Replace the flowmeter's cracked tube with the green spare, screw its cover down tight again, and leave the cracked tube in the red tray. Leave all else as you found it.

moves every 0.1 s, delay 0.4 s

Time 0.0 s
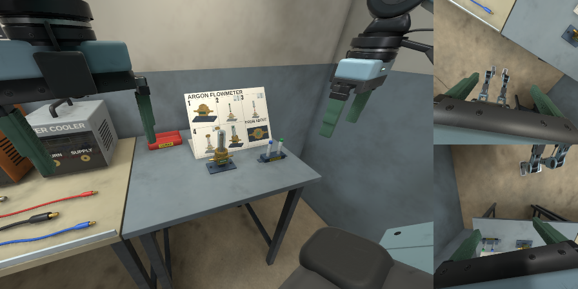C532 R564539329500600499418500442110e619496277 L461531297499600500581500558110e418497236 E465532

hold
B501500497
B504498488
B508496477
B512495466
B516494455
B519492446
B521490438
B523489432
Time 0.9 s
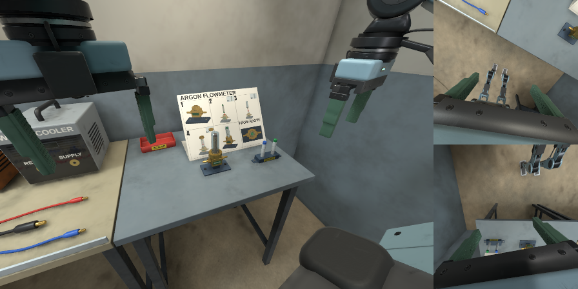C532 R564539329500600500418500442110e619496278 L461531297499600501581500558110e418497234 E465532

B524489428
B525488425
B526488424
B526488424
B525489427
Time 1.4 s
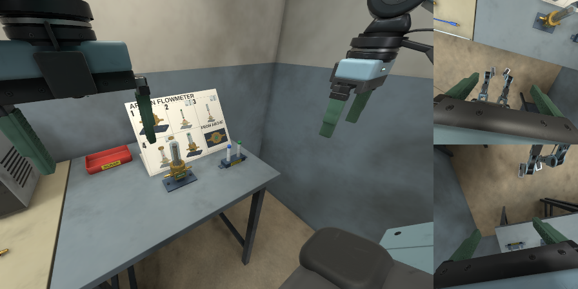C532 R564539329500600499418500442110e618496279 L461531297499600500581500558110e418497232 E465532

B523489431
B521490437
B519491444
B516493453
B512495463
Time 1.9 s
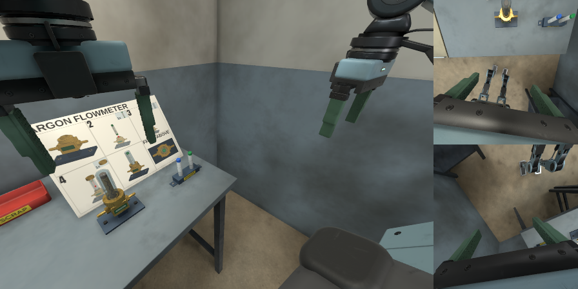C532 R564539329500600499418500442110e618496278 L461531297499600500581501558110e418497232 E465532

B509497474
B505498485
hold
hold
hold
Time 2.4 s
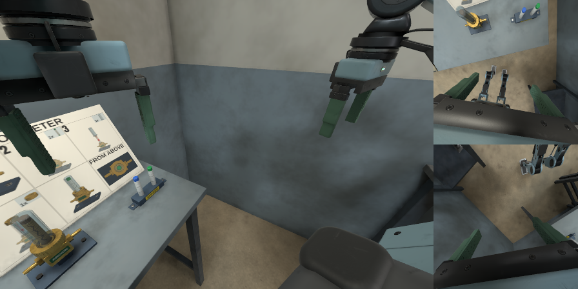C532 R564539329500600499418500442110e619496277 L461531297499600500581501558110e418497234 E465532

hold
hold
hold
hold
hold
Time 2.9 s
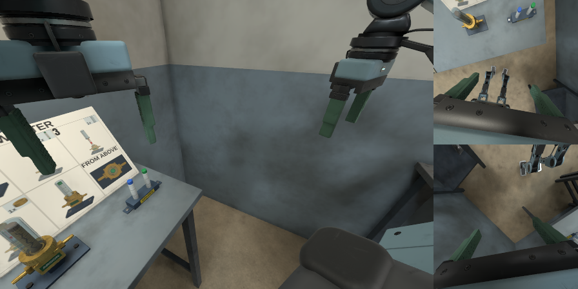C532 R564539330500600499418500442110e619496277 L461531297499600500581500558110e418497236 E465532

E505501
E524505
E554511
E588518
E616524
E633528
E636528
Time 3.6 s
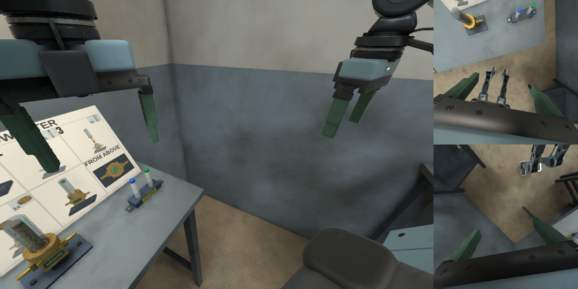C532 R567539328500600499417500445110e621496274 L463531298499600500583500556110e418497238 E467532

E624526
E599520
E564513
hold
hold
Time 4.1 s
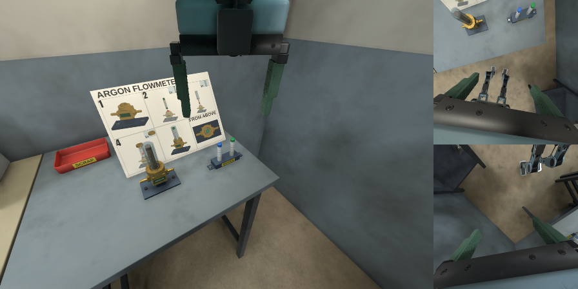C540 R611536273500600499400500502110e625493198 L509529307500600501600500499110e438494283 E501540

hold
hold
hold
hold
hold
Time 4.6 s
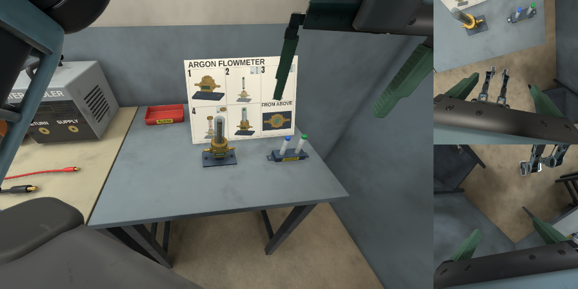C544 R619535232500600499407500537110e606492157 L536527300500600501593500464110e461492302 E522544

Re504505500
Re510511500
Re514514501
R500500500500499500470e512513501
R500501501502495500500e505508498
R498501503505489499500
R497501505508480497500
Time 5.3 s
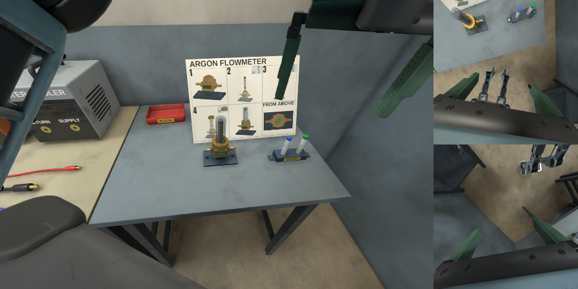C544 R619535231500600499407500537110e608494156 L536527299500600501593500464110e461492302 E522544

R495503508512471496500
R489507516515462495500
R482511524518456492500e525547503
R473515533520454489500e526549511
R466518540520453488500e526547520
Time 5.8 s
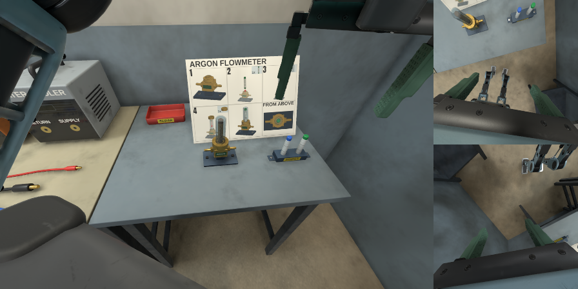C544 R619535233501600507402500520080e613501155 L536527299500600501593500464110e461492302 E522544

R461520544520454487500e524543530
R458521546520455487500e522542535
R456521547520458487500e521547548
R456522547518463487500e517552560
R456522546516469487500e509550567
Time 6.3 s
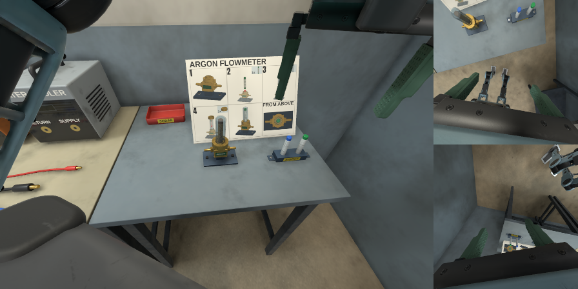C544 R606542248497591541420522444080e626527159 L536527299500600501593500464110e461492302 E522544

R456522545514474488500
R457522545513479488500
R458522545513482487500
R458523543513484485500
R457523541514485482500
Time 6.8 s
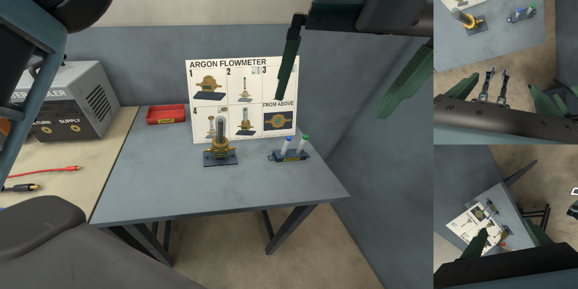C544 R582554273478575562486560422080e636553188 L536527299500600501593500464110e461492302 E522544

R456523539516486477500
R455523538518487473500
R454523536520488470500e465522545
R454523534522489469500e462522539
R453522533522489468500e463516535
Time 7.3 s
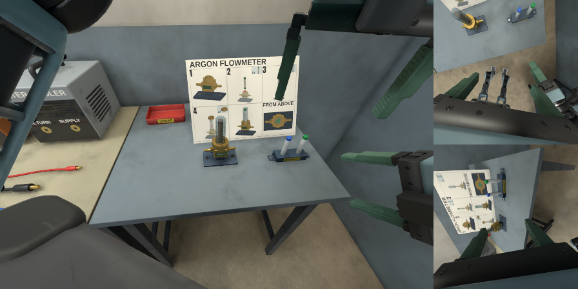C544 R558566296473565571531576443080e627571222 L536527299500600501593500464110e461492302 E522544

R452521533522489468500
R452522533522489468500
R455521532521490469500
R461518527517491473500
R469515521514493479500
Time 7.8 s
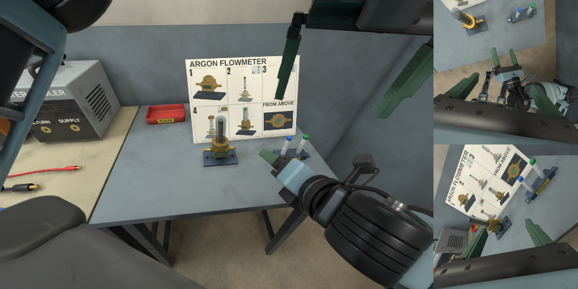C544 R531577316484544588580558485080e608581246 L536527299500600501593500464110e461492302 E522544

R480512515510495486500
R489508510505497492500
R496504505502499496500
hold
hold
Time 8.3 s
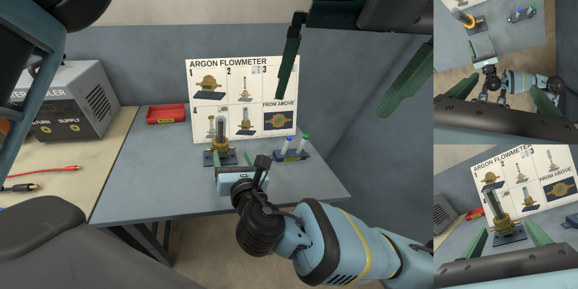C544 R506586330483517597598508516080e591581259 L536527299500600501593500464110e461492302 E522544

hold
hold
R500502505501500501488
R498503512502500501500
R496504520503500501500
R495504526504500501500
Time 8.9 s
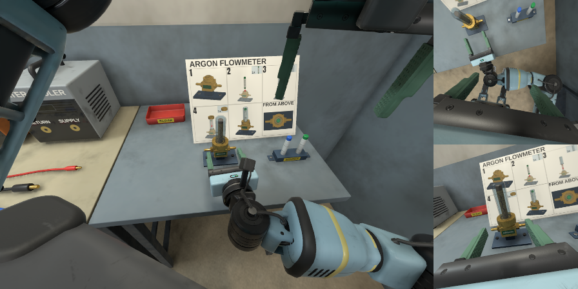C544 R503588333481514597598499519080e588581261 L536527299500600501593500464110e461492302 E522544

R496504527504500500500
R496503524
R497502517
R498501510
R500500505
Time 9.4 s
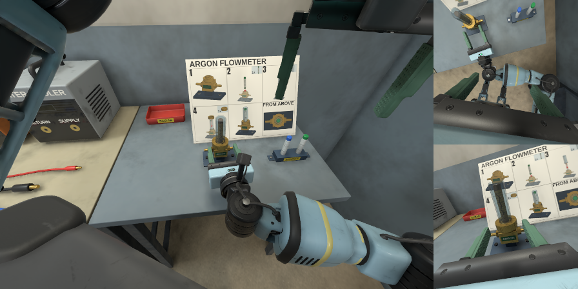C544 R502589341481509598598500519068e585582262 L536527299500600501593500464110e461492302 E522544

hold
R500500500
hold
R500500500500500500475
R500500500
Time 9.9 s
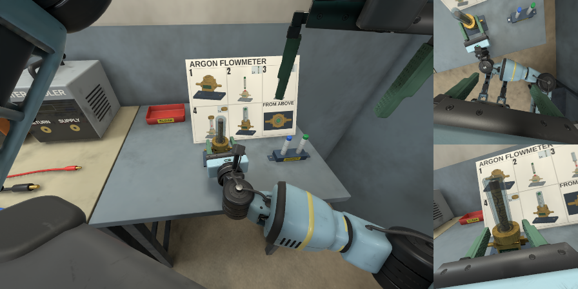C544 R500590350481507598598500519068e581582264 L536527299500600501593500464110e461492302 E522544

hold
hold
hold
R500500500500496500500
R499500500500491500500
R499499500500483500500e522487496
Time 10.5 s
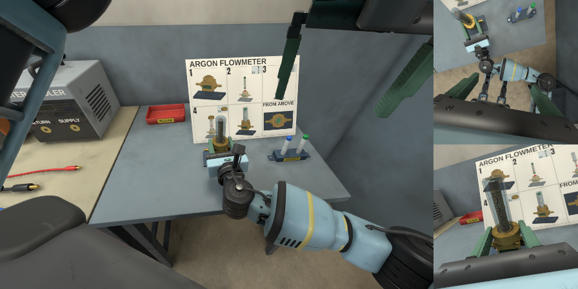C544 R500590350481507598598500519054e581582264 L536527299500600501593500464110e461492302 E522544

R499499500500477500500
R499499500500474499500
R499499500501473499500
R499499500501473499500
R500500500500476499500
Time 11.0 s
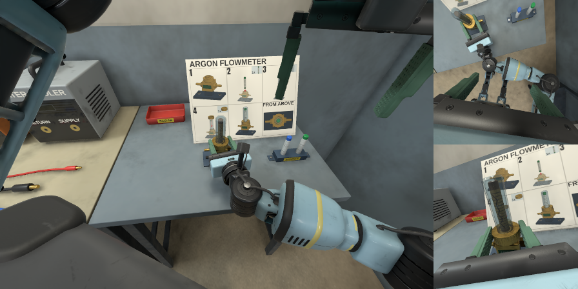C544 R500591350468507594595500532053e586579263 L536527299500600501593500464110e461492302 E522544

R500500500500483499500
R501500500501490499500
hold
R501500501501499499500
hold
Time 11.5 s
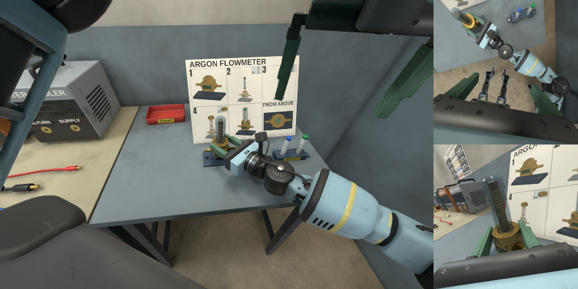C544 R499591349426507567568501574053e594578259 L536527299500600501593500464110e461492302 E522544

hold
R502500500501501499510 L500500500500500500460
R501500499501501499506 L499501501500500500460
R498500493 L499501501500500500460
R493500491 L500500500500500500460
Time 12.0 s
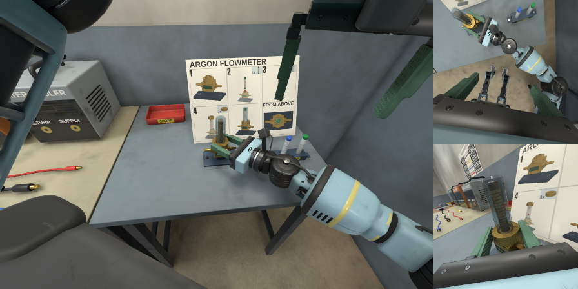C544 R499590349420507560560501580053e594579259 L536527299500600501593500464110e461492302 E522544

R478500506 L500500500500500500462
R464500520
R475499524
R499499517
R526499497
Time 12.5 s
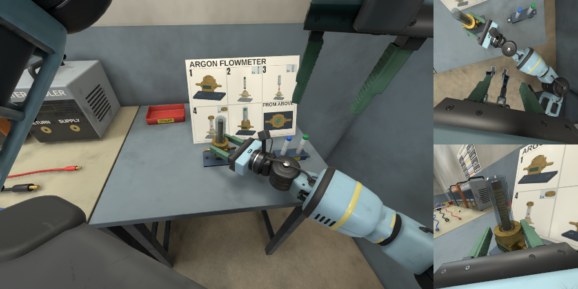C544 R498591348422507562562500578060e595578258 L536527300500600501593500464054e460493303 E522544

R538500480500500500500 L502500499
R525500477
R499500484
R473501503
R462500521
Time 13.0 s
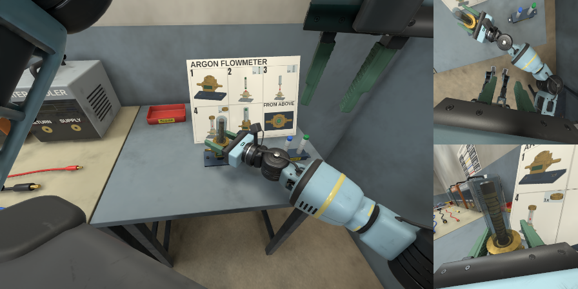C544 R496590353420507560560500580061e588579263 L536527300500600501593500464038e461493303 E522544

R475500524
R501500516
R527499497
R537499481
R525500477
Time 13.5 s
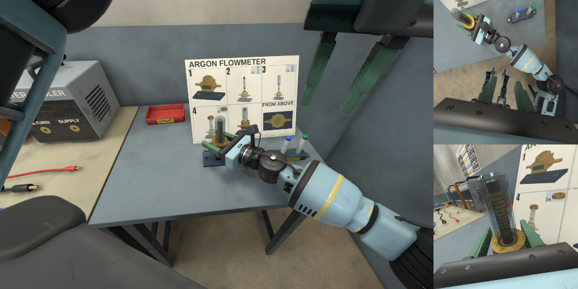C544 R490590354421507561561500579060e587578262 L536528300500600501593500464038e461493302 E522544

R500500483
R474500503
R461500521
R475500524
R500500516
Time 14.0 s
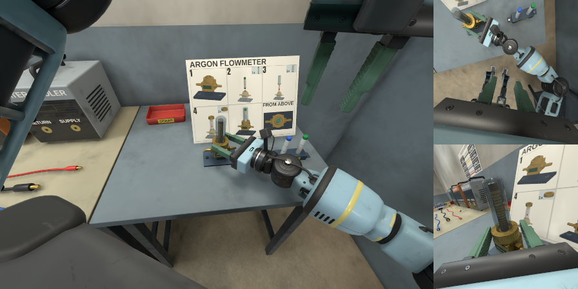C544 R500590348421507561561500579059e594579259 L536527300500600501593500464038e460493303 E522544

R527499497
R538499480
R525500477
R500500484
R474500503
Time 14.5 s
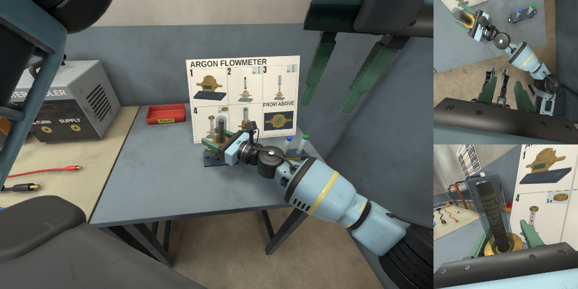C544 R492590355420507560560500580060e585579264 L536527300500600501593500464038e461493303 E522544

R462499521
R475499524
R500500517
R527500497
R538500480
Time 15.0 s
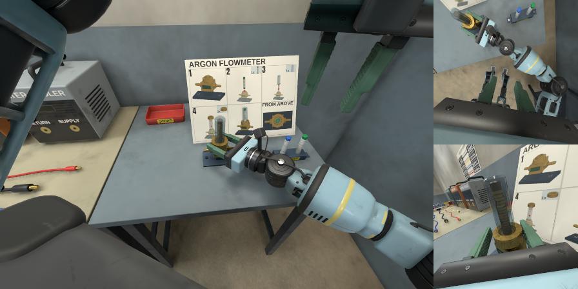C544 R494590351421507561562500579060e592578260 L536528300500600501593500464038e460493302 E522544

R525500476
R500500483
R474501503
R461500522 L498500501
R475500524 L494502503502501498500
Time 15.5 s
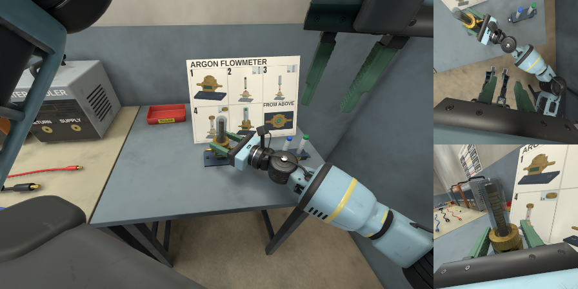C544 R500590350420507560560500580060e592579260 L536527300500600501593500464038e461493303 E522544

R501500516 L490504507504503496500
R526500497 L484508512507505493500
R539499480 L478513518509507490500
R525500477 L474515522511508489500
R499500484 L473515523512508489500
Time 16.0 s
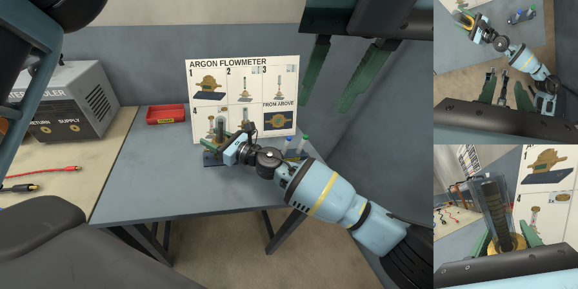C544 R491590356420507560560500580059e585579264 L534528301502600503593499462038e460493303 E522544

R474500503 L471515523512507489500e451523515
R462500521 L471514522513507489500
R475500524 L470514522513507490500
R501500516e488501506 L470513521513507491500
R527499497 L472513521514507491500
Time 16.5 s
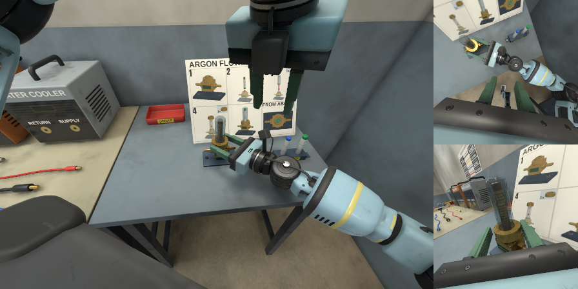C544 R498590348421507561561500579060e595578258 L521535311522595521586491449038e436497311 E522544

R538499481 L473514522514507491500
R528497481 L473514522514506491500
R508495490 L473513522515506492500
R497491499 L472513522514505492500e454527479
R495488502 L473512519513504492500
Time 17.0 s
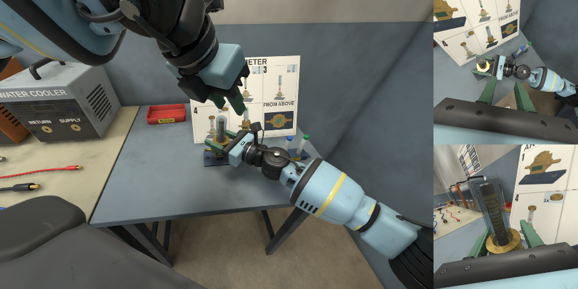C544 R496590353420507560560500580061e588578263 L505543324544581539576491435038e409511313 E522544

R496490501 L481508513510503495500
R497493501 L489505508506502497500
L495502504503501498500
hold
hold
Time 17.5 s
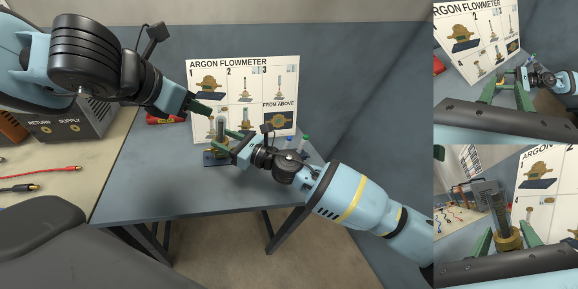C544 R499586349421507560560499580059e596575260 L490550335559561553568498427038e383528304 E522544

hold
R500500500500500500469
hold
hold
hold
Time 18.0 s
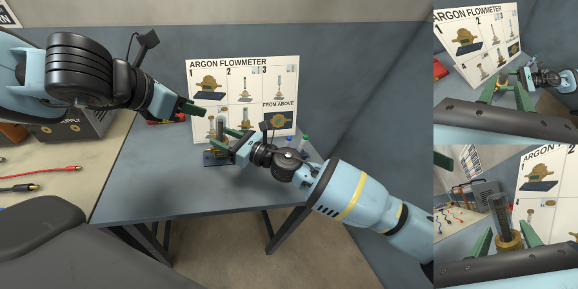C544 R498585349421507560560500580059e595573261 L488551336561557555567500425038e378532300 E522544

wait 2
R500498500500500500495
R500494500 L501501500
R501485500
R500473500
R499462500
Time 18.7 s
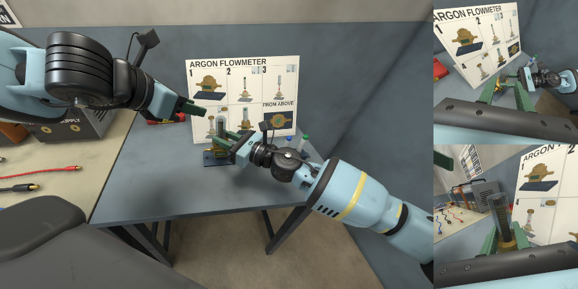C544 R498585349421507560560500580031e595573261 L488551337561557555567500426038e378531300 E522544

R499454500
R501450499
R503449498500498501500
R508448498500496501500 L502504501
R513446497501493500500 L505510504500499500500
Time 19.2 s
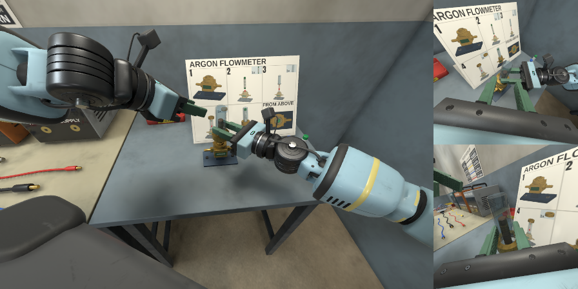C544 R498574349421507560560500580031e598562263 L488551336561557555567500426038e378531300 E522544

R517446495501491500500 L510519508500497501500
R520446494500490500500 L516531512500495501500
R521445494500490500500 L520536515500495500500
R521446494500490500500e501476495 L521534517500496499500
R520447494500490500500e497478498 L518527516
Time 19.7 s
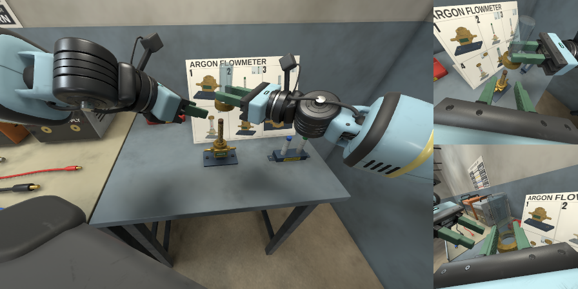C544 R502545348417507555555500583031e602540263 L489553337561557555567500426038e379532302 E522544

R519448494500490501500e493478500 L515520515500499500500
R515458495500492501500 L512513513
R510473497500495500500 L508508508
R505485498500497500500 L504504504
hold
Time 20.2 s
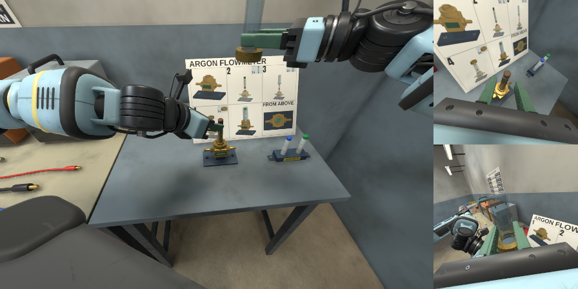C544 R513516345408508538538500592031e603527259 L499570346557557559572500431038e390537311 E522544

R500499500 L500500500
hold
hold
L500500500500500500474
hold
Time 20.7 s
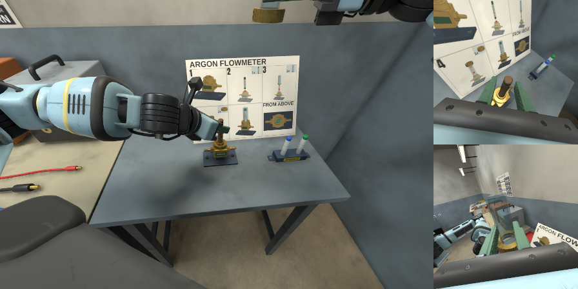C544 R518502344405507530530500596031e600521260 L503574350556557560573500431038e395539314 E522544

hold
hold
L500500500500500500495
hold
L500497500
L500491500
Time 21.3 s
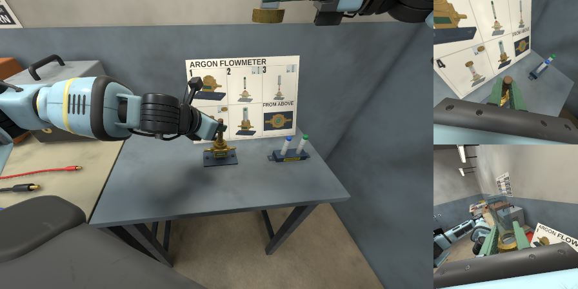C544 R518502344405507530530500595031e600521260 L503574350556557560573500431015e395539314 E522544

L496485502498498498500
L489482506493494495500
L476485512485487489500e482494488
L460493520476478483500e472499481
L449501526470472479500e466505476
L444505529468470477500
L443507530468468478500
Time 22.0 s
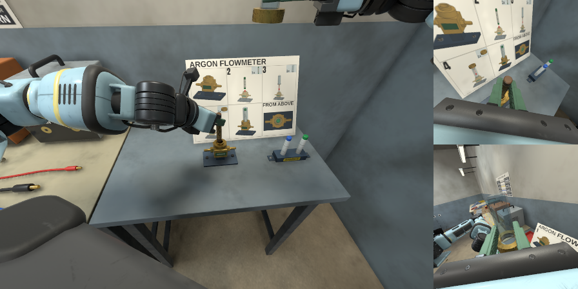C544 R518502344405507530530500595031e600521260 L501569351556558559575494435015e393537313 E522544

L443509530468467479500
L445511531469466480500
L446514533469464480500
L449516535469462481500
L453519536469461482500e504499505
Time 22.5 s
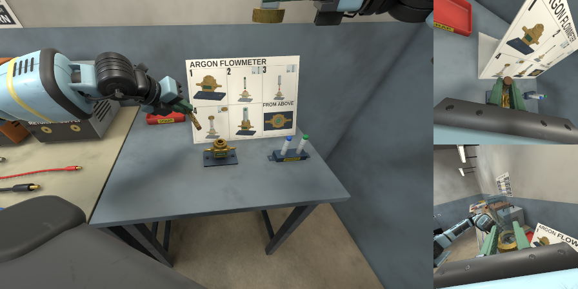C544 R518502344405507530530500595031e600521260 L474568365552568552580441497015e377539300 E522544

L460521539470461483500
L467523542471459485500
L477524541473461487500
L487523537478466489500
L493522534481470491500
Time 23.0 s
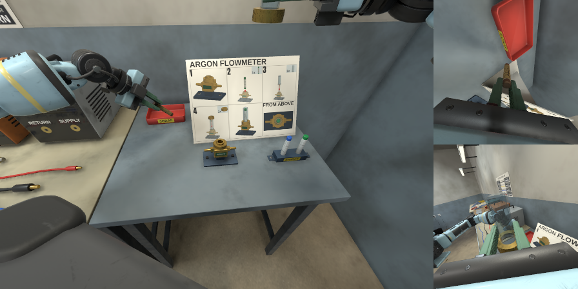C544 R518502344405507530530500595031e600521260 L445577384547577542527442577015e374541298 E522544

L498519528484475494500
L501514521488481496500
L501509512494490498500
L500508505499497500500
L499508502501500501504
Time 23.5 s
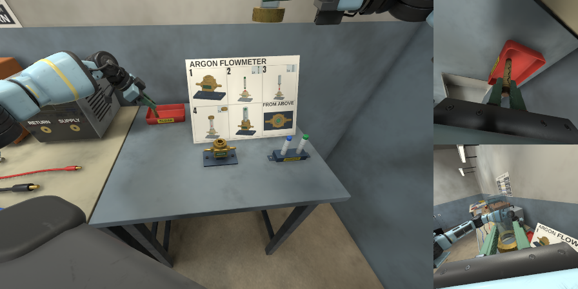C544 R518502344405507530530500595031e600521260 L433588405543584533456488589015e390543312 E522544

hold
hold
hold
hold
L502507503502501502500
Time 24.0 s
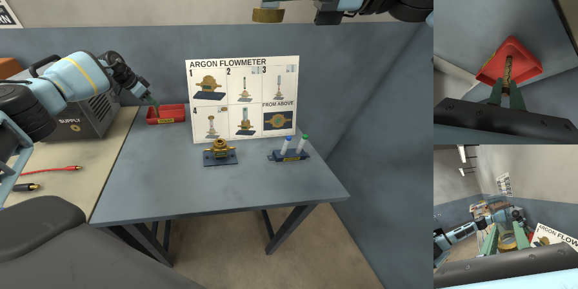C544 R518502344405507530530500595031e600521260 L434591411542585531440501580015e400544317 E522544

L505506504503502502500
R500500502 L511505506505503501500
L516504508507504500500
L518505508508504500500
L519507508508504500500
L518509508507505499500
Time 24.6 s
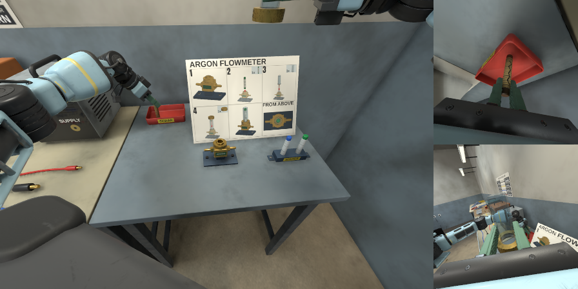C544 R518502344405507530530500595031e600521260 L435590411542585532440499580015e400544317 E522544

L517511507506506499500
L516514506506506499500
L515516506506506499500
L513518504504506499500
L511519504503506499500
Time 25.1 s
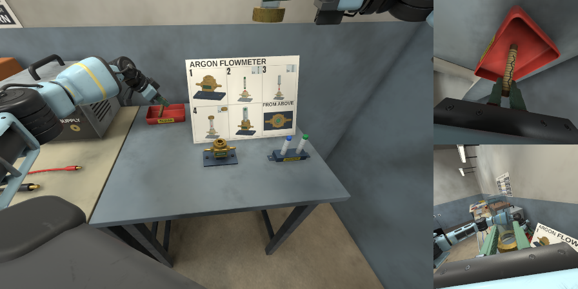C544 R518502344405507530530500595031e600521260 L444592415545580540445490583015e402546318 E522544

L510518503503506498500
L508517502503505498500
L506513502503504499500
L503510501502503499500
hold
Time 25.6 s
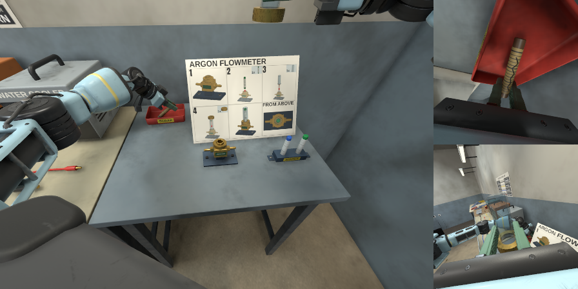C544 R518502344405507530530500595031e600521260 L452599418551575541453485587015e408552320 E522544

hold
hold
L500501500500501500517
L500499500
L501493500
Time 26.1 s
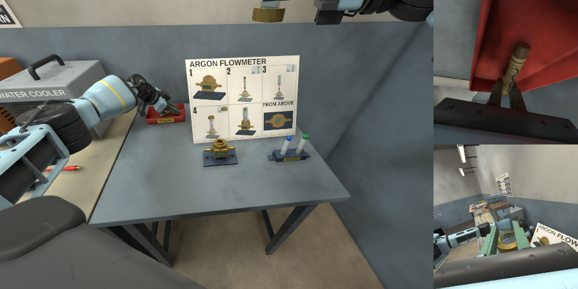C544 R518502344405507530530500595031e600521260 L454604419555573541457483589015e412556321 E522544

L501485499
L500474497502501501500
L499465495504503503500
L496469487509508507500e469480490
L496476479513512510500
L495480474515514512500
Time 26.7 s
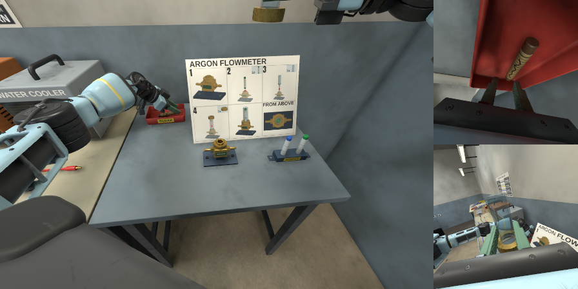C544 R518502344405507530530500595031e600521260 L454601419555573540458483589032e411554321 E522544

L497480469518516515500
L500482465521519517500
L503481461522521519500
L510479455523522523500
L519476451524523526500
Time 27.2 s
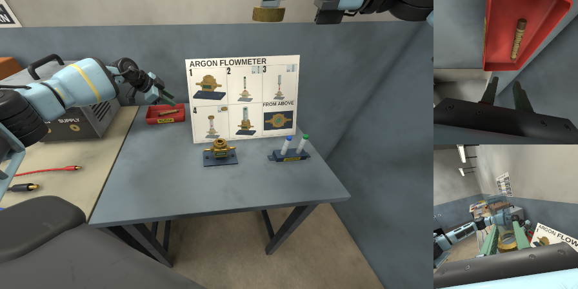C544 R518502344405507530530500595031e600521260 L452586410551573546476461589032e394545314 E522544

L528477452522523527500
L536481455520521526500
L543485459518519524500e512490511
L547489463515516522500e523486520
L551493467513514520500e534485526
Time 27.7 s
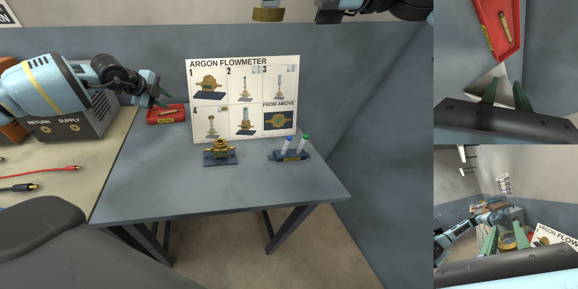C544 R518502344405507530530500595031e600521260 L455574388542569559532428562032e377540301 E522544

L554497470511512518500e543485529
L556499474510511517500
L557502476509510516500
L558504478508509514500
L558506480507508513500e569488517
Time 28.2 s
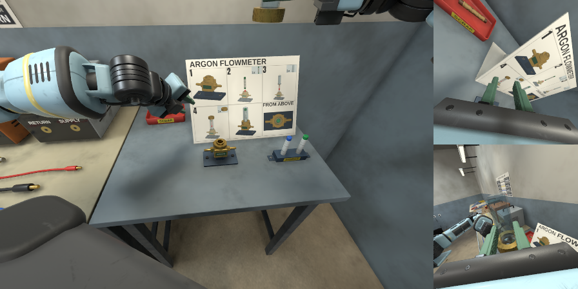C544 R518502344405507530530500595031e600521260 L479567366533565569577440520032e386535308 E522544

L558508482506507513500e570488511
L559509483506507512500e569492505
L560510484505507511500
L559511485505506510500
L559512486505505510500
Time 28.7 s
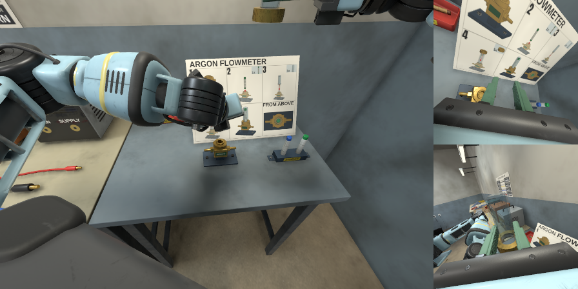C544 R518502344405507530530500595031e600521260 L511568353527561574593464496032e419528322 E522544

L559513488504505509500
L558513489503505508500
L552512489503505508500
L538509492503504506500
L523505496502502503500
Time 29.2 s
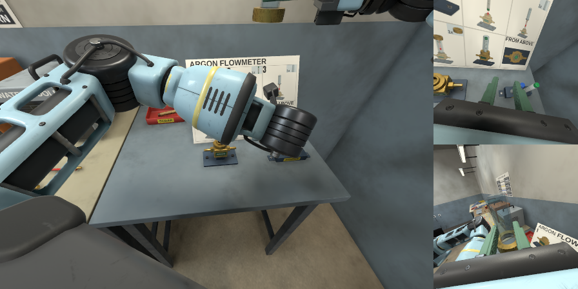C544 R518502344405507530530500595031e600521260 L544574345522559578598486483032e458527320 E522544

L510502499
hold
L500500500
hold
L500501501
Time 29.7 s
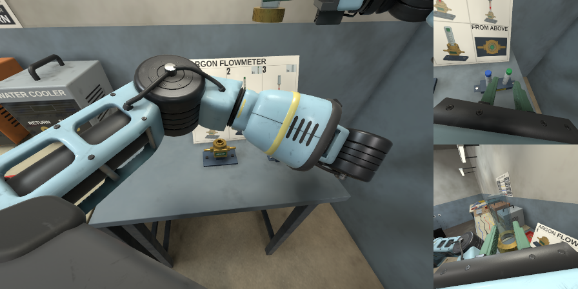C544 R518502344405507530530500595031e600521260 L567579340519557580597500476032e482531310 E522544

L501504504
L502508508
L504513513
L505517518
L506519519
L506517517
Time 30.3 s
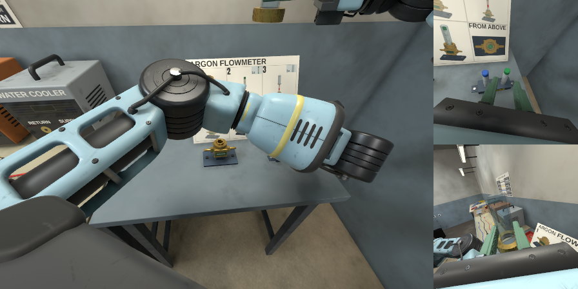C544 R518502344405507530530500595031e600521260 L569581341520557579597500476032e483532309 E522544

L504513512
L502507508
L501503503
hold
hold
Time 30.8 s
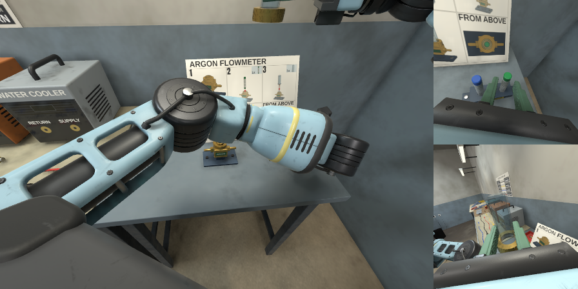C544 R518502344405507530530500595031e600521260 L572590350520557579597500476032e485539308 E522544

L500500500500500500479
hold
hold
hold
L500499500
L500494500500500500495
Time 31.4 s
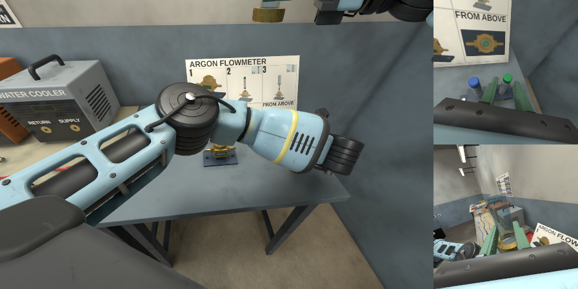C544 R518502344405507530530500595031e600521260 L572591352520557579597500476027e486540308 E522544

L500486500
L500475500
L500465500
L499456500
L496452500500501500500
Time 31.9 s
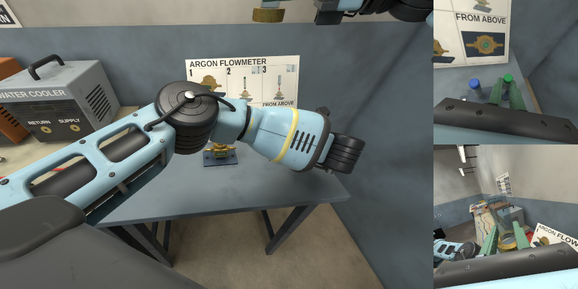C544 R518502344405507530530500595031e600521260 L572589352520557579597500476015e486540308 E522544

L484459500500504500500
L471472500500506500500
L457486501500509500500
L447496500500511500500
L441501499500512500500
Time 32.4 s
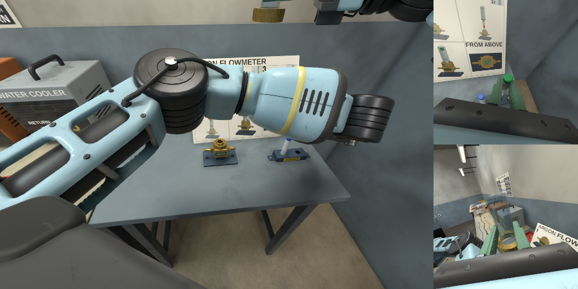C544 R518502344405507530530500595031e600521260 L570568351521557579597500474015e483528309 E522544

L438501499500513500500
L437502499499513500500
L437502499499513500500
L437502498500513500500
L440503498500513500500
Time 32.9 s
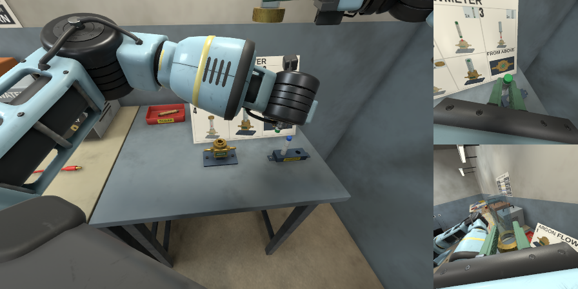C544 R518502344405507530530500595031e600521260 L544562351536557574590500456015e452520320 E522544

L452508498500511500500
L466512499500507501500
L482513500500504501500
L495511500
L500507500
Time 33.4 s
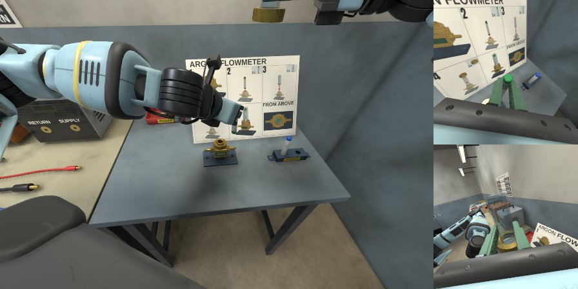C544 R518502344405507530530500595031e600521260 L510563350553557563576500435015e407524317 E522544

hold
hold
hold
L499500499
L499501499
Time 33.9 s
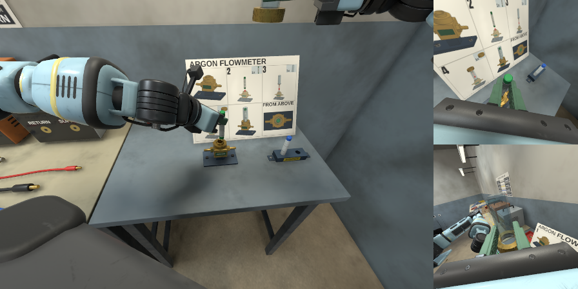C544 R518502344405507530530500595031e600521260 L503568350556557560573501431015e396529313 E522544

L498503498e499499499
L497505497e497498498
L498506498e497501499
L499509498
L499509499
L499510500
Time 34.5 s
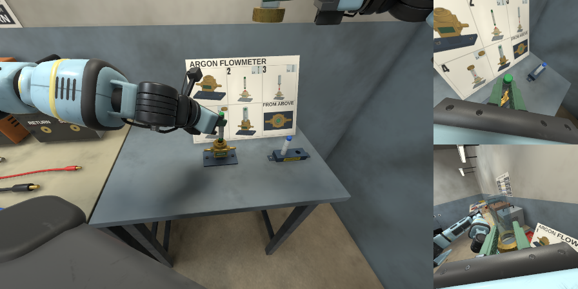C544 R518502344405507530530500595031e600521260 L503569349556557560573500431015e395528313 E522544

L500507500
L500503500
L500502500
hold
L500502500499500500500
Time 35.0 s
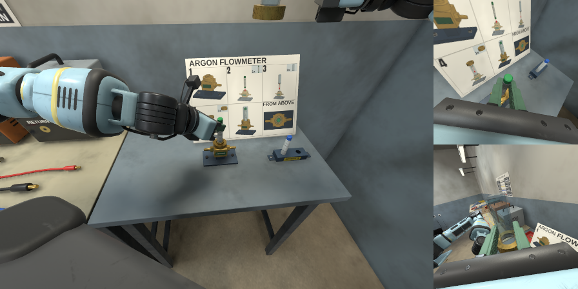C544 R518501343405507530530500595031e600520260 L502573349556557560573500431015e395530313 E522544

hold
L500502500499500500523
R500500500
R499502500 L499500499
R497509501500501500500 L497497496
R493517502500504500500 L493491492
R487531503501507500500 L487479486500501500500
R482544504500509500500 L481468483500502500500
R480552506500510500500 L479459482500504500500
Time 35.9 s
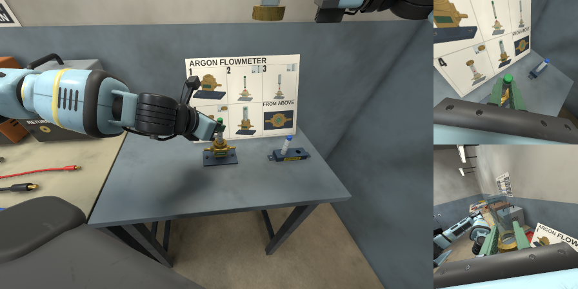C544 R518502343405507530530500595031e600521260 L502573349556557560573500431015e394530313 E522544

R479553506500510500500 L481454484500505500500e475486477
R479553505500510500500 L486463488500505500500
R479553505500510500500 L491475493500504500500
R481554506500510500500 L495489497
R484549505500509500500 L499496500
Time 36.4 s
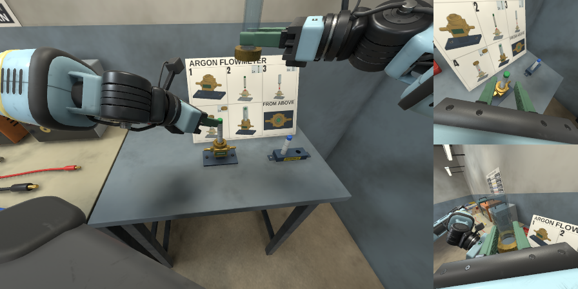C544 R510521346410507543543500590031e603529260 L494560341558557558570500429038e385527305 E522544

R490543503500506500500
R495538501
R498537500
R500538501
R501539501
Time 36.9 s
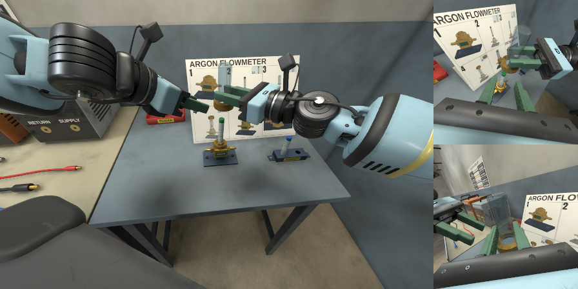C544 R500551348419507558559500581031e600542264 L489549337561557554566500425038e379525299 E522544

R500537500
R500528500500501500500
R500517499
R500507499
hold
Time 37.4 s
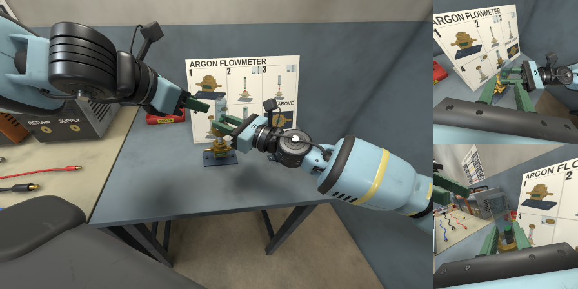C544 R498572349420507560560500580031e598562263 L490549338561557554566500425038e379525300 E522544

hold
hold
hold
hold
hold
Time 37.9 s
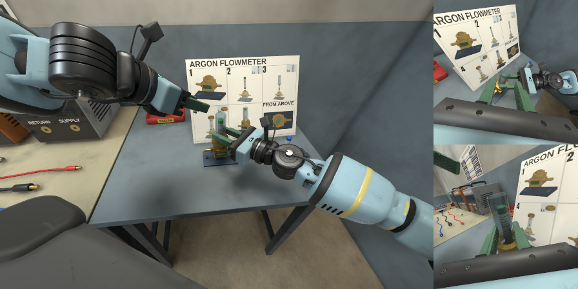C544 R498581349421507561561500579031e596570261 L490549338561557554566500425038e379525300 E522544

hold
hold
hold
hold
hold
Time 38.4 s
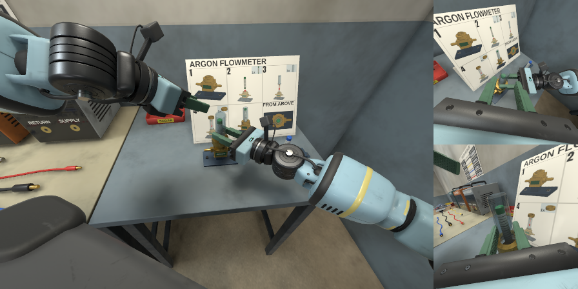C544 R498581349421507561561500579031e596570261 L490549338561557554566500425038e379525300 E522544

hold
hold
hold
hold
hold
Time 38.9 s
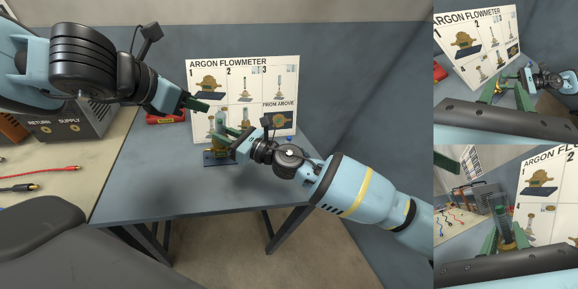C544 R498581349421507561561500579031e596570261 L490549338561557554566500425038e379525300 E522544

hold
hold
hold
hold
hold
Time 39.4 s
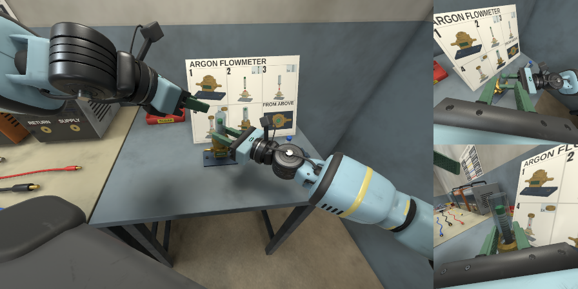C544 R498581349421507561561500579031e596570261 L490549338561557554566500425038e379525300 E522544

hold
hold
hold
hold
hold
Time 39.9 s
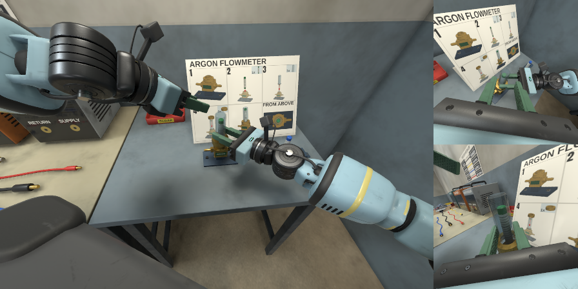C544 R498581349421507561561500579031e596570261 L490549338561557554566500425038e379525300 E522544

hold
hold
hold
hold
R500500500
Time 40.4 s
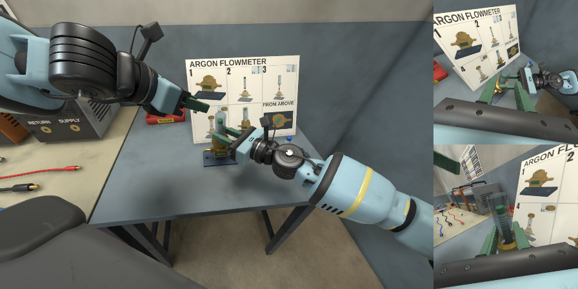C544 R498581349421507561561500579031e596570261 L490549338561557554566500425038e379525300 E522544

R500501501
R500501501
R500503501
R501506501
R501507501
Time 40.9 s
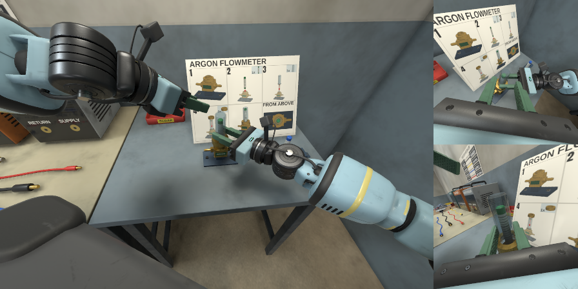C544 R498581349421507561561500579031e596570261 L490549338561557554566500425038e379525300 E522544

R500507500
R500505500
R500504500
hold
hold
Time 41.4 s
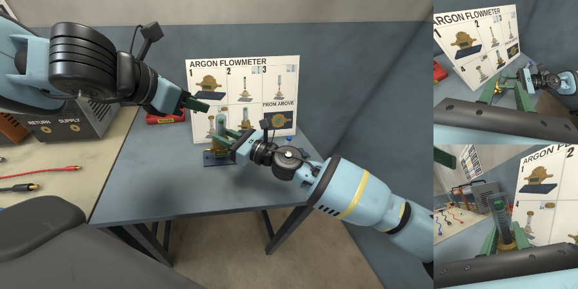C544 R498583349421507561561500579031e595572261 L490549338561557554566500425038e379525300 E522544

hold
R500501500500500500528
hold
R501502499
R502502498
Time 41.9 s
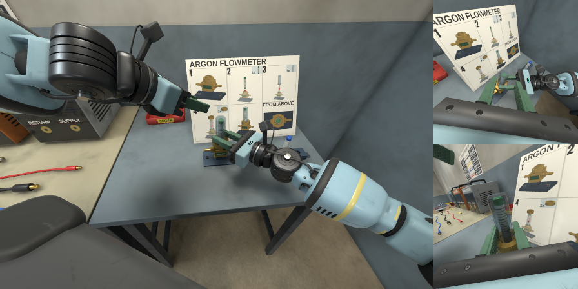C544 R498585349421506561561500579031e595574260 L490549338561557555566500425038e379525300 E522544

R503507498
R504511499
R506510503
R505507509
R488505521
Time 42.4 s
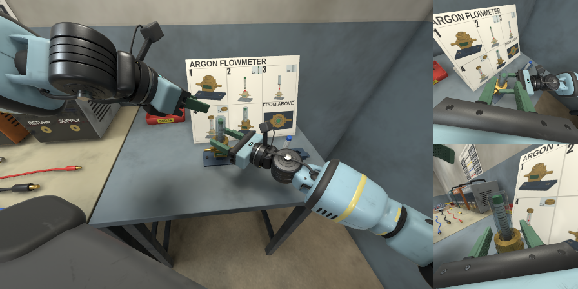C544 R499585349421506561561500579059e595575260 L490549338561557554566500425038e379525300 E522544

R472503530499501499500
R473502517
R486501494
R509500475
R529498470501500500500
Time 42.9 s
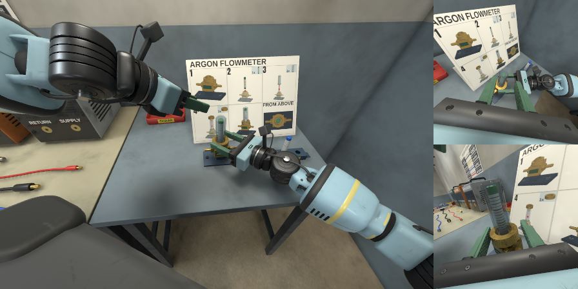C544 R497589352420506559559500580061e590580261 L490548338561557555566500425038e379525300 E522544

R527498484
R514499507
R491500526
R471501531e462497522
R473501517
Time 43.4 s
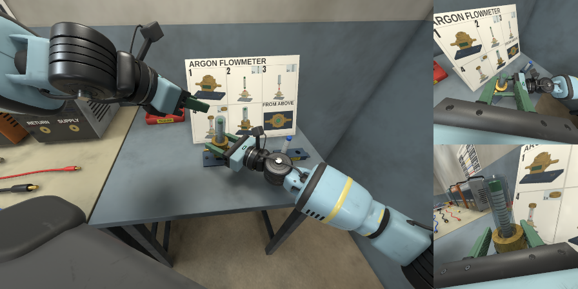C544 R497590348421507561561500579061e593578259 L490549338561557554566500425038e379525299 E522544

R486501494
R510500475
R529499469
R527499484
R514499507
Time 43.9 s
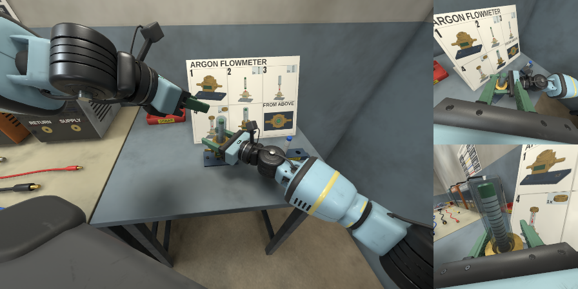C544 R491590356420507560560500580059e585579264 L490549338561557555566500425038e380525300 E522544

R490500526
R471501531
R473500517
R486500494
R510500475
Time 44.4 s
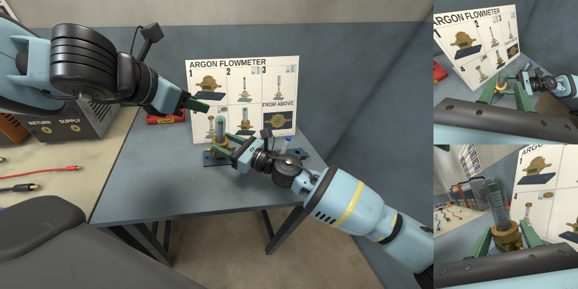C544 R500590349420507560560500580060e594579259 L490549338561557555566500425038e379525300 E522544

R529500469
R527500484
R514500507
R490500526
R471500531
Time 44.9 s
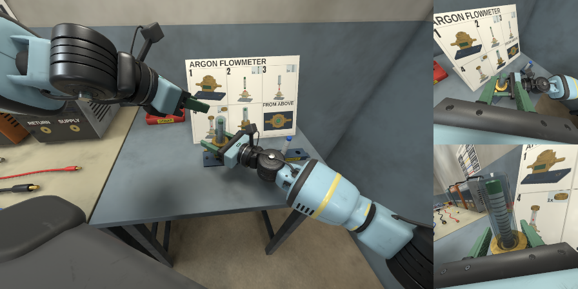C544 R493590351421507561561500579061e589578262 L490549338561557554566500425038e379525299 E522544

R473500516
R487500493
R510500475
R528500470
R527499484
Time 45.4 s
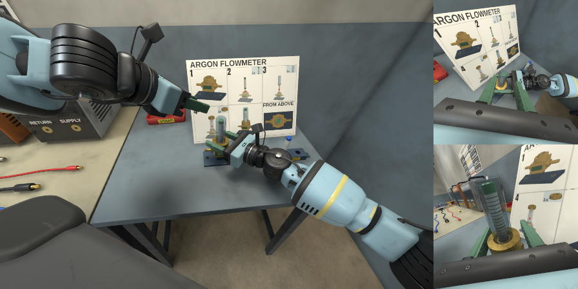C544 R493590355420507559559500580061e586580263 L490549338561557555566500425038e379525300 E522544

R514499507
R491500526
R471501531
R473501516
R486501494
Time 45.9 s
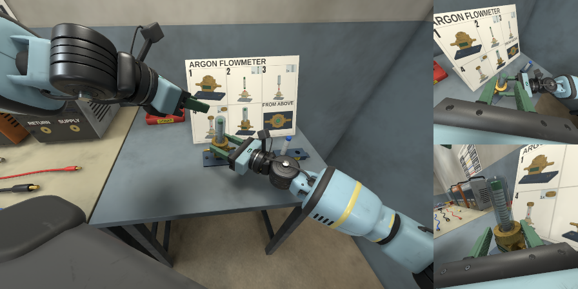C544 R499590348421507560560500580059e595579258 L490549338561557554566500425038e379525300 E522544

R510500475
R529499470
R527499484
R515499507
R491501526
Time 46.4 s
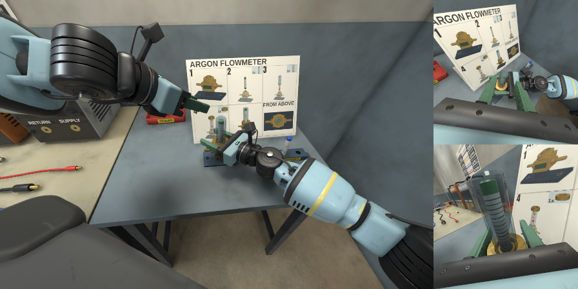C544 R490590354421507561561500579061e585579263 L490549338561557554566500425038e379525299 E522544

R471501531
R473501517
R487501494
R510500474
R528499469
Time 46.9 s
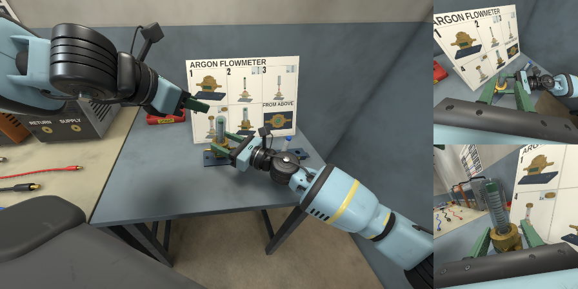C544 R497590352420507559559500581061e590580261 L490549338561557555566500425038e379525300 E522544

R522500480
R510500496
R503500503
hold
hold
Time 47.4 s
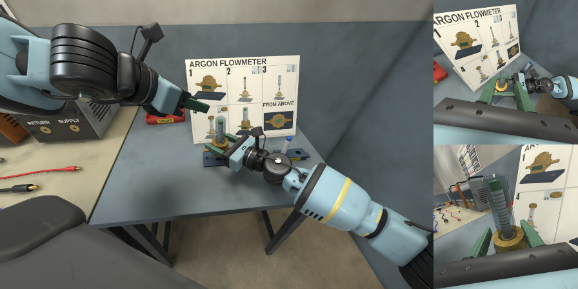C544 R496590349421507561561500579061e593579259 L490549338561557554566500425038e379525299 E522544

hold
R500500500500500500487
hold
hold
hold
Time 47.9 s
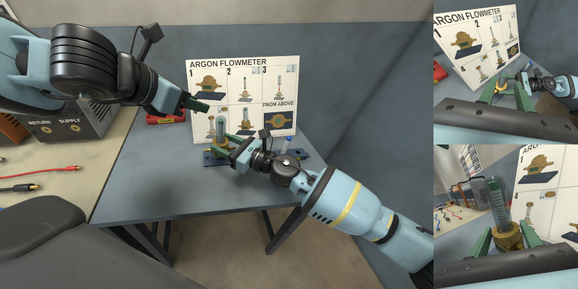C544 R499590349421507560560500580059e594580258 L490549338561557554566500425038e379525300 E522544

R500500500500501500500
R500500501500504500500
R500500501500508500490
R501499501500515500500e504487505
R502499501501521500500e501485508
R502499501501523500500
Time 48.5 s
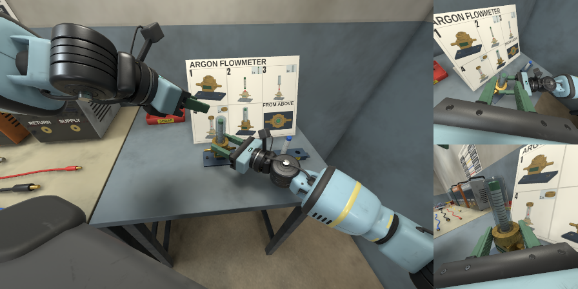C544 R499590349421507560561500580053e594579258 L490549338561557554566500425038e379525300 E522544

R502499501501521500500
R502500500501516499500
R501500499501511499500
hold
R500500500
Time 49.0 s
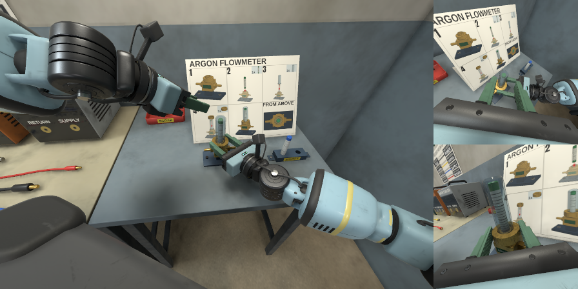C544 R499590349441507580581501559053e594573262 L490548338561557554566500425038e379525300 E522544

hold
hold
R500500500500502499521
R501500499
R502499496501501500500
R504499492
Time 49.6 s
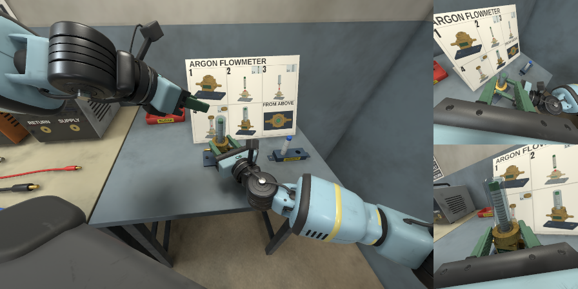C544 R500590349454507588589500546054e591573263 L490548338561557554566500425038e379525300 E522544

R508498484500500500500
R512495476499500499500
R515490469497500499500
R517486465496500498500
R518483465496500498500
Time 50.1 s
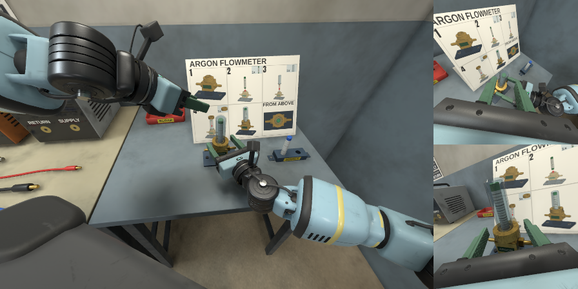C544 R501590347455507589589500545075e592573262 L490548338561557554566500425038e379525300 E522544

R517482467495500498500e524473488
R512487476496500498500
R507492486498500498500
R503497494
hold
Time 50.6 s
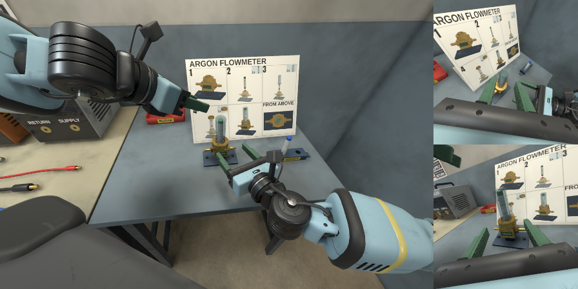C544 R509584330455512589589500545075e606566256 L490548338562557554566500425038e379525300 E522544

hold
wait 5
R500500499
hold
R500500500
hold
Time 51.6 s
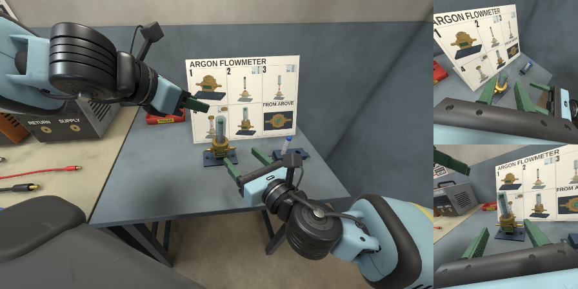C544 R513580323456517588589499545075e611560253 L490549338561557554566500425038e379525300 E522544

hold
hold
hold
hold
hold
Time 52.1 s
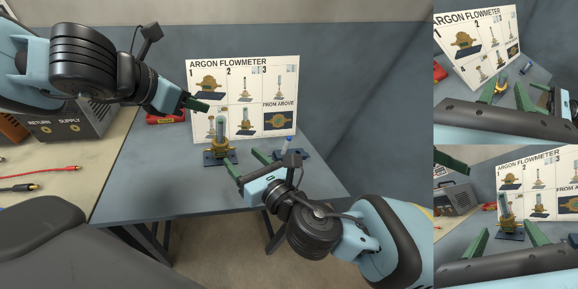C544 R513580323456517588589499545075e611560253 L490549338561557554566500425038e379525300 E522544

hold
hold
hold
hold
hold
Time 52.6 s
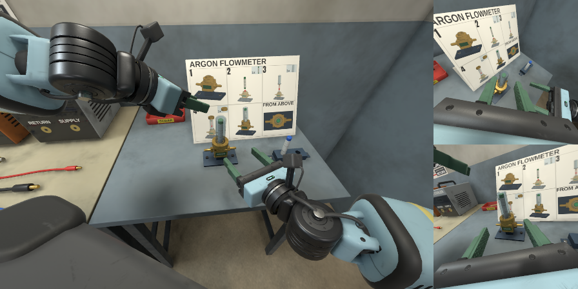C544 R513580323456517588589499545075e611560253 L490549338561557554566500425038e379525300 E522544

done
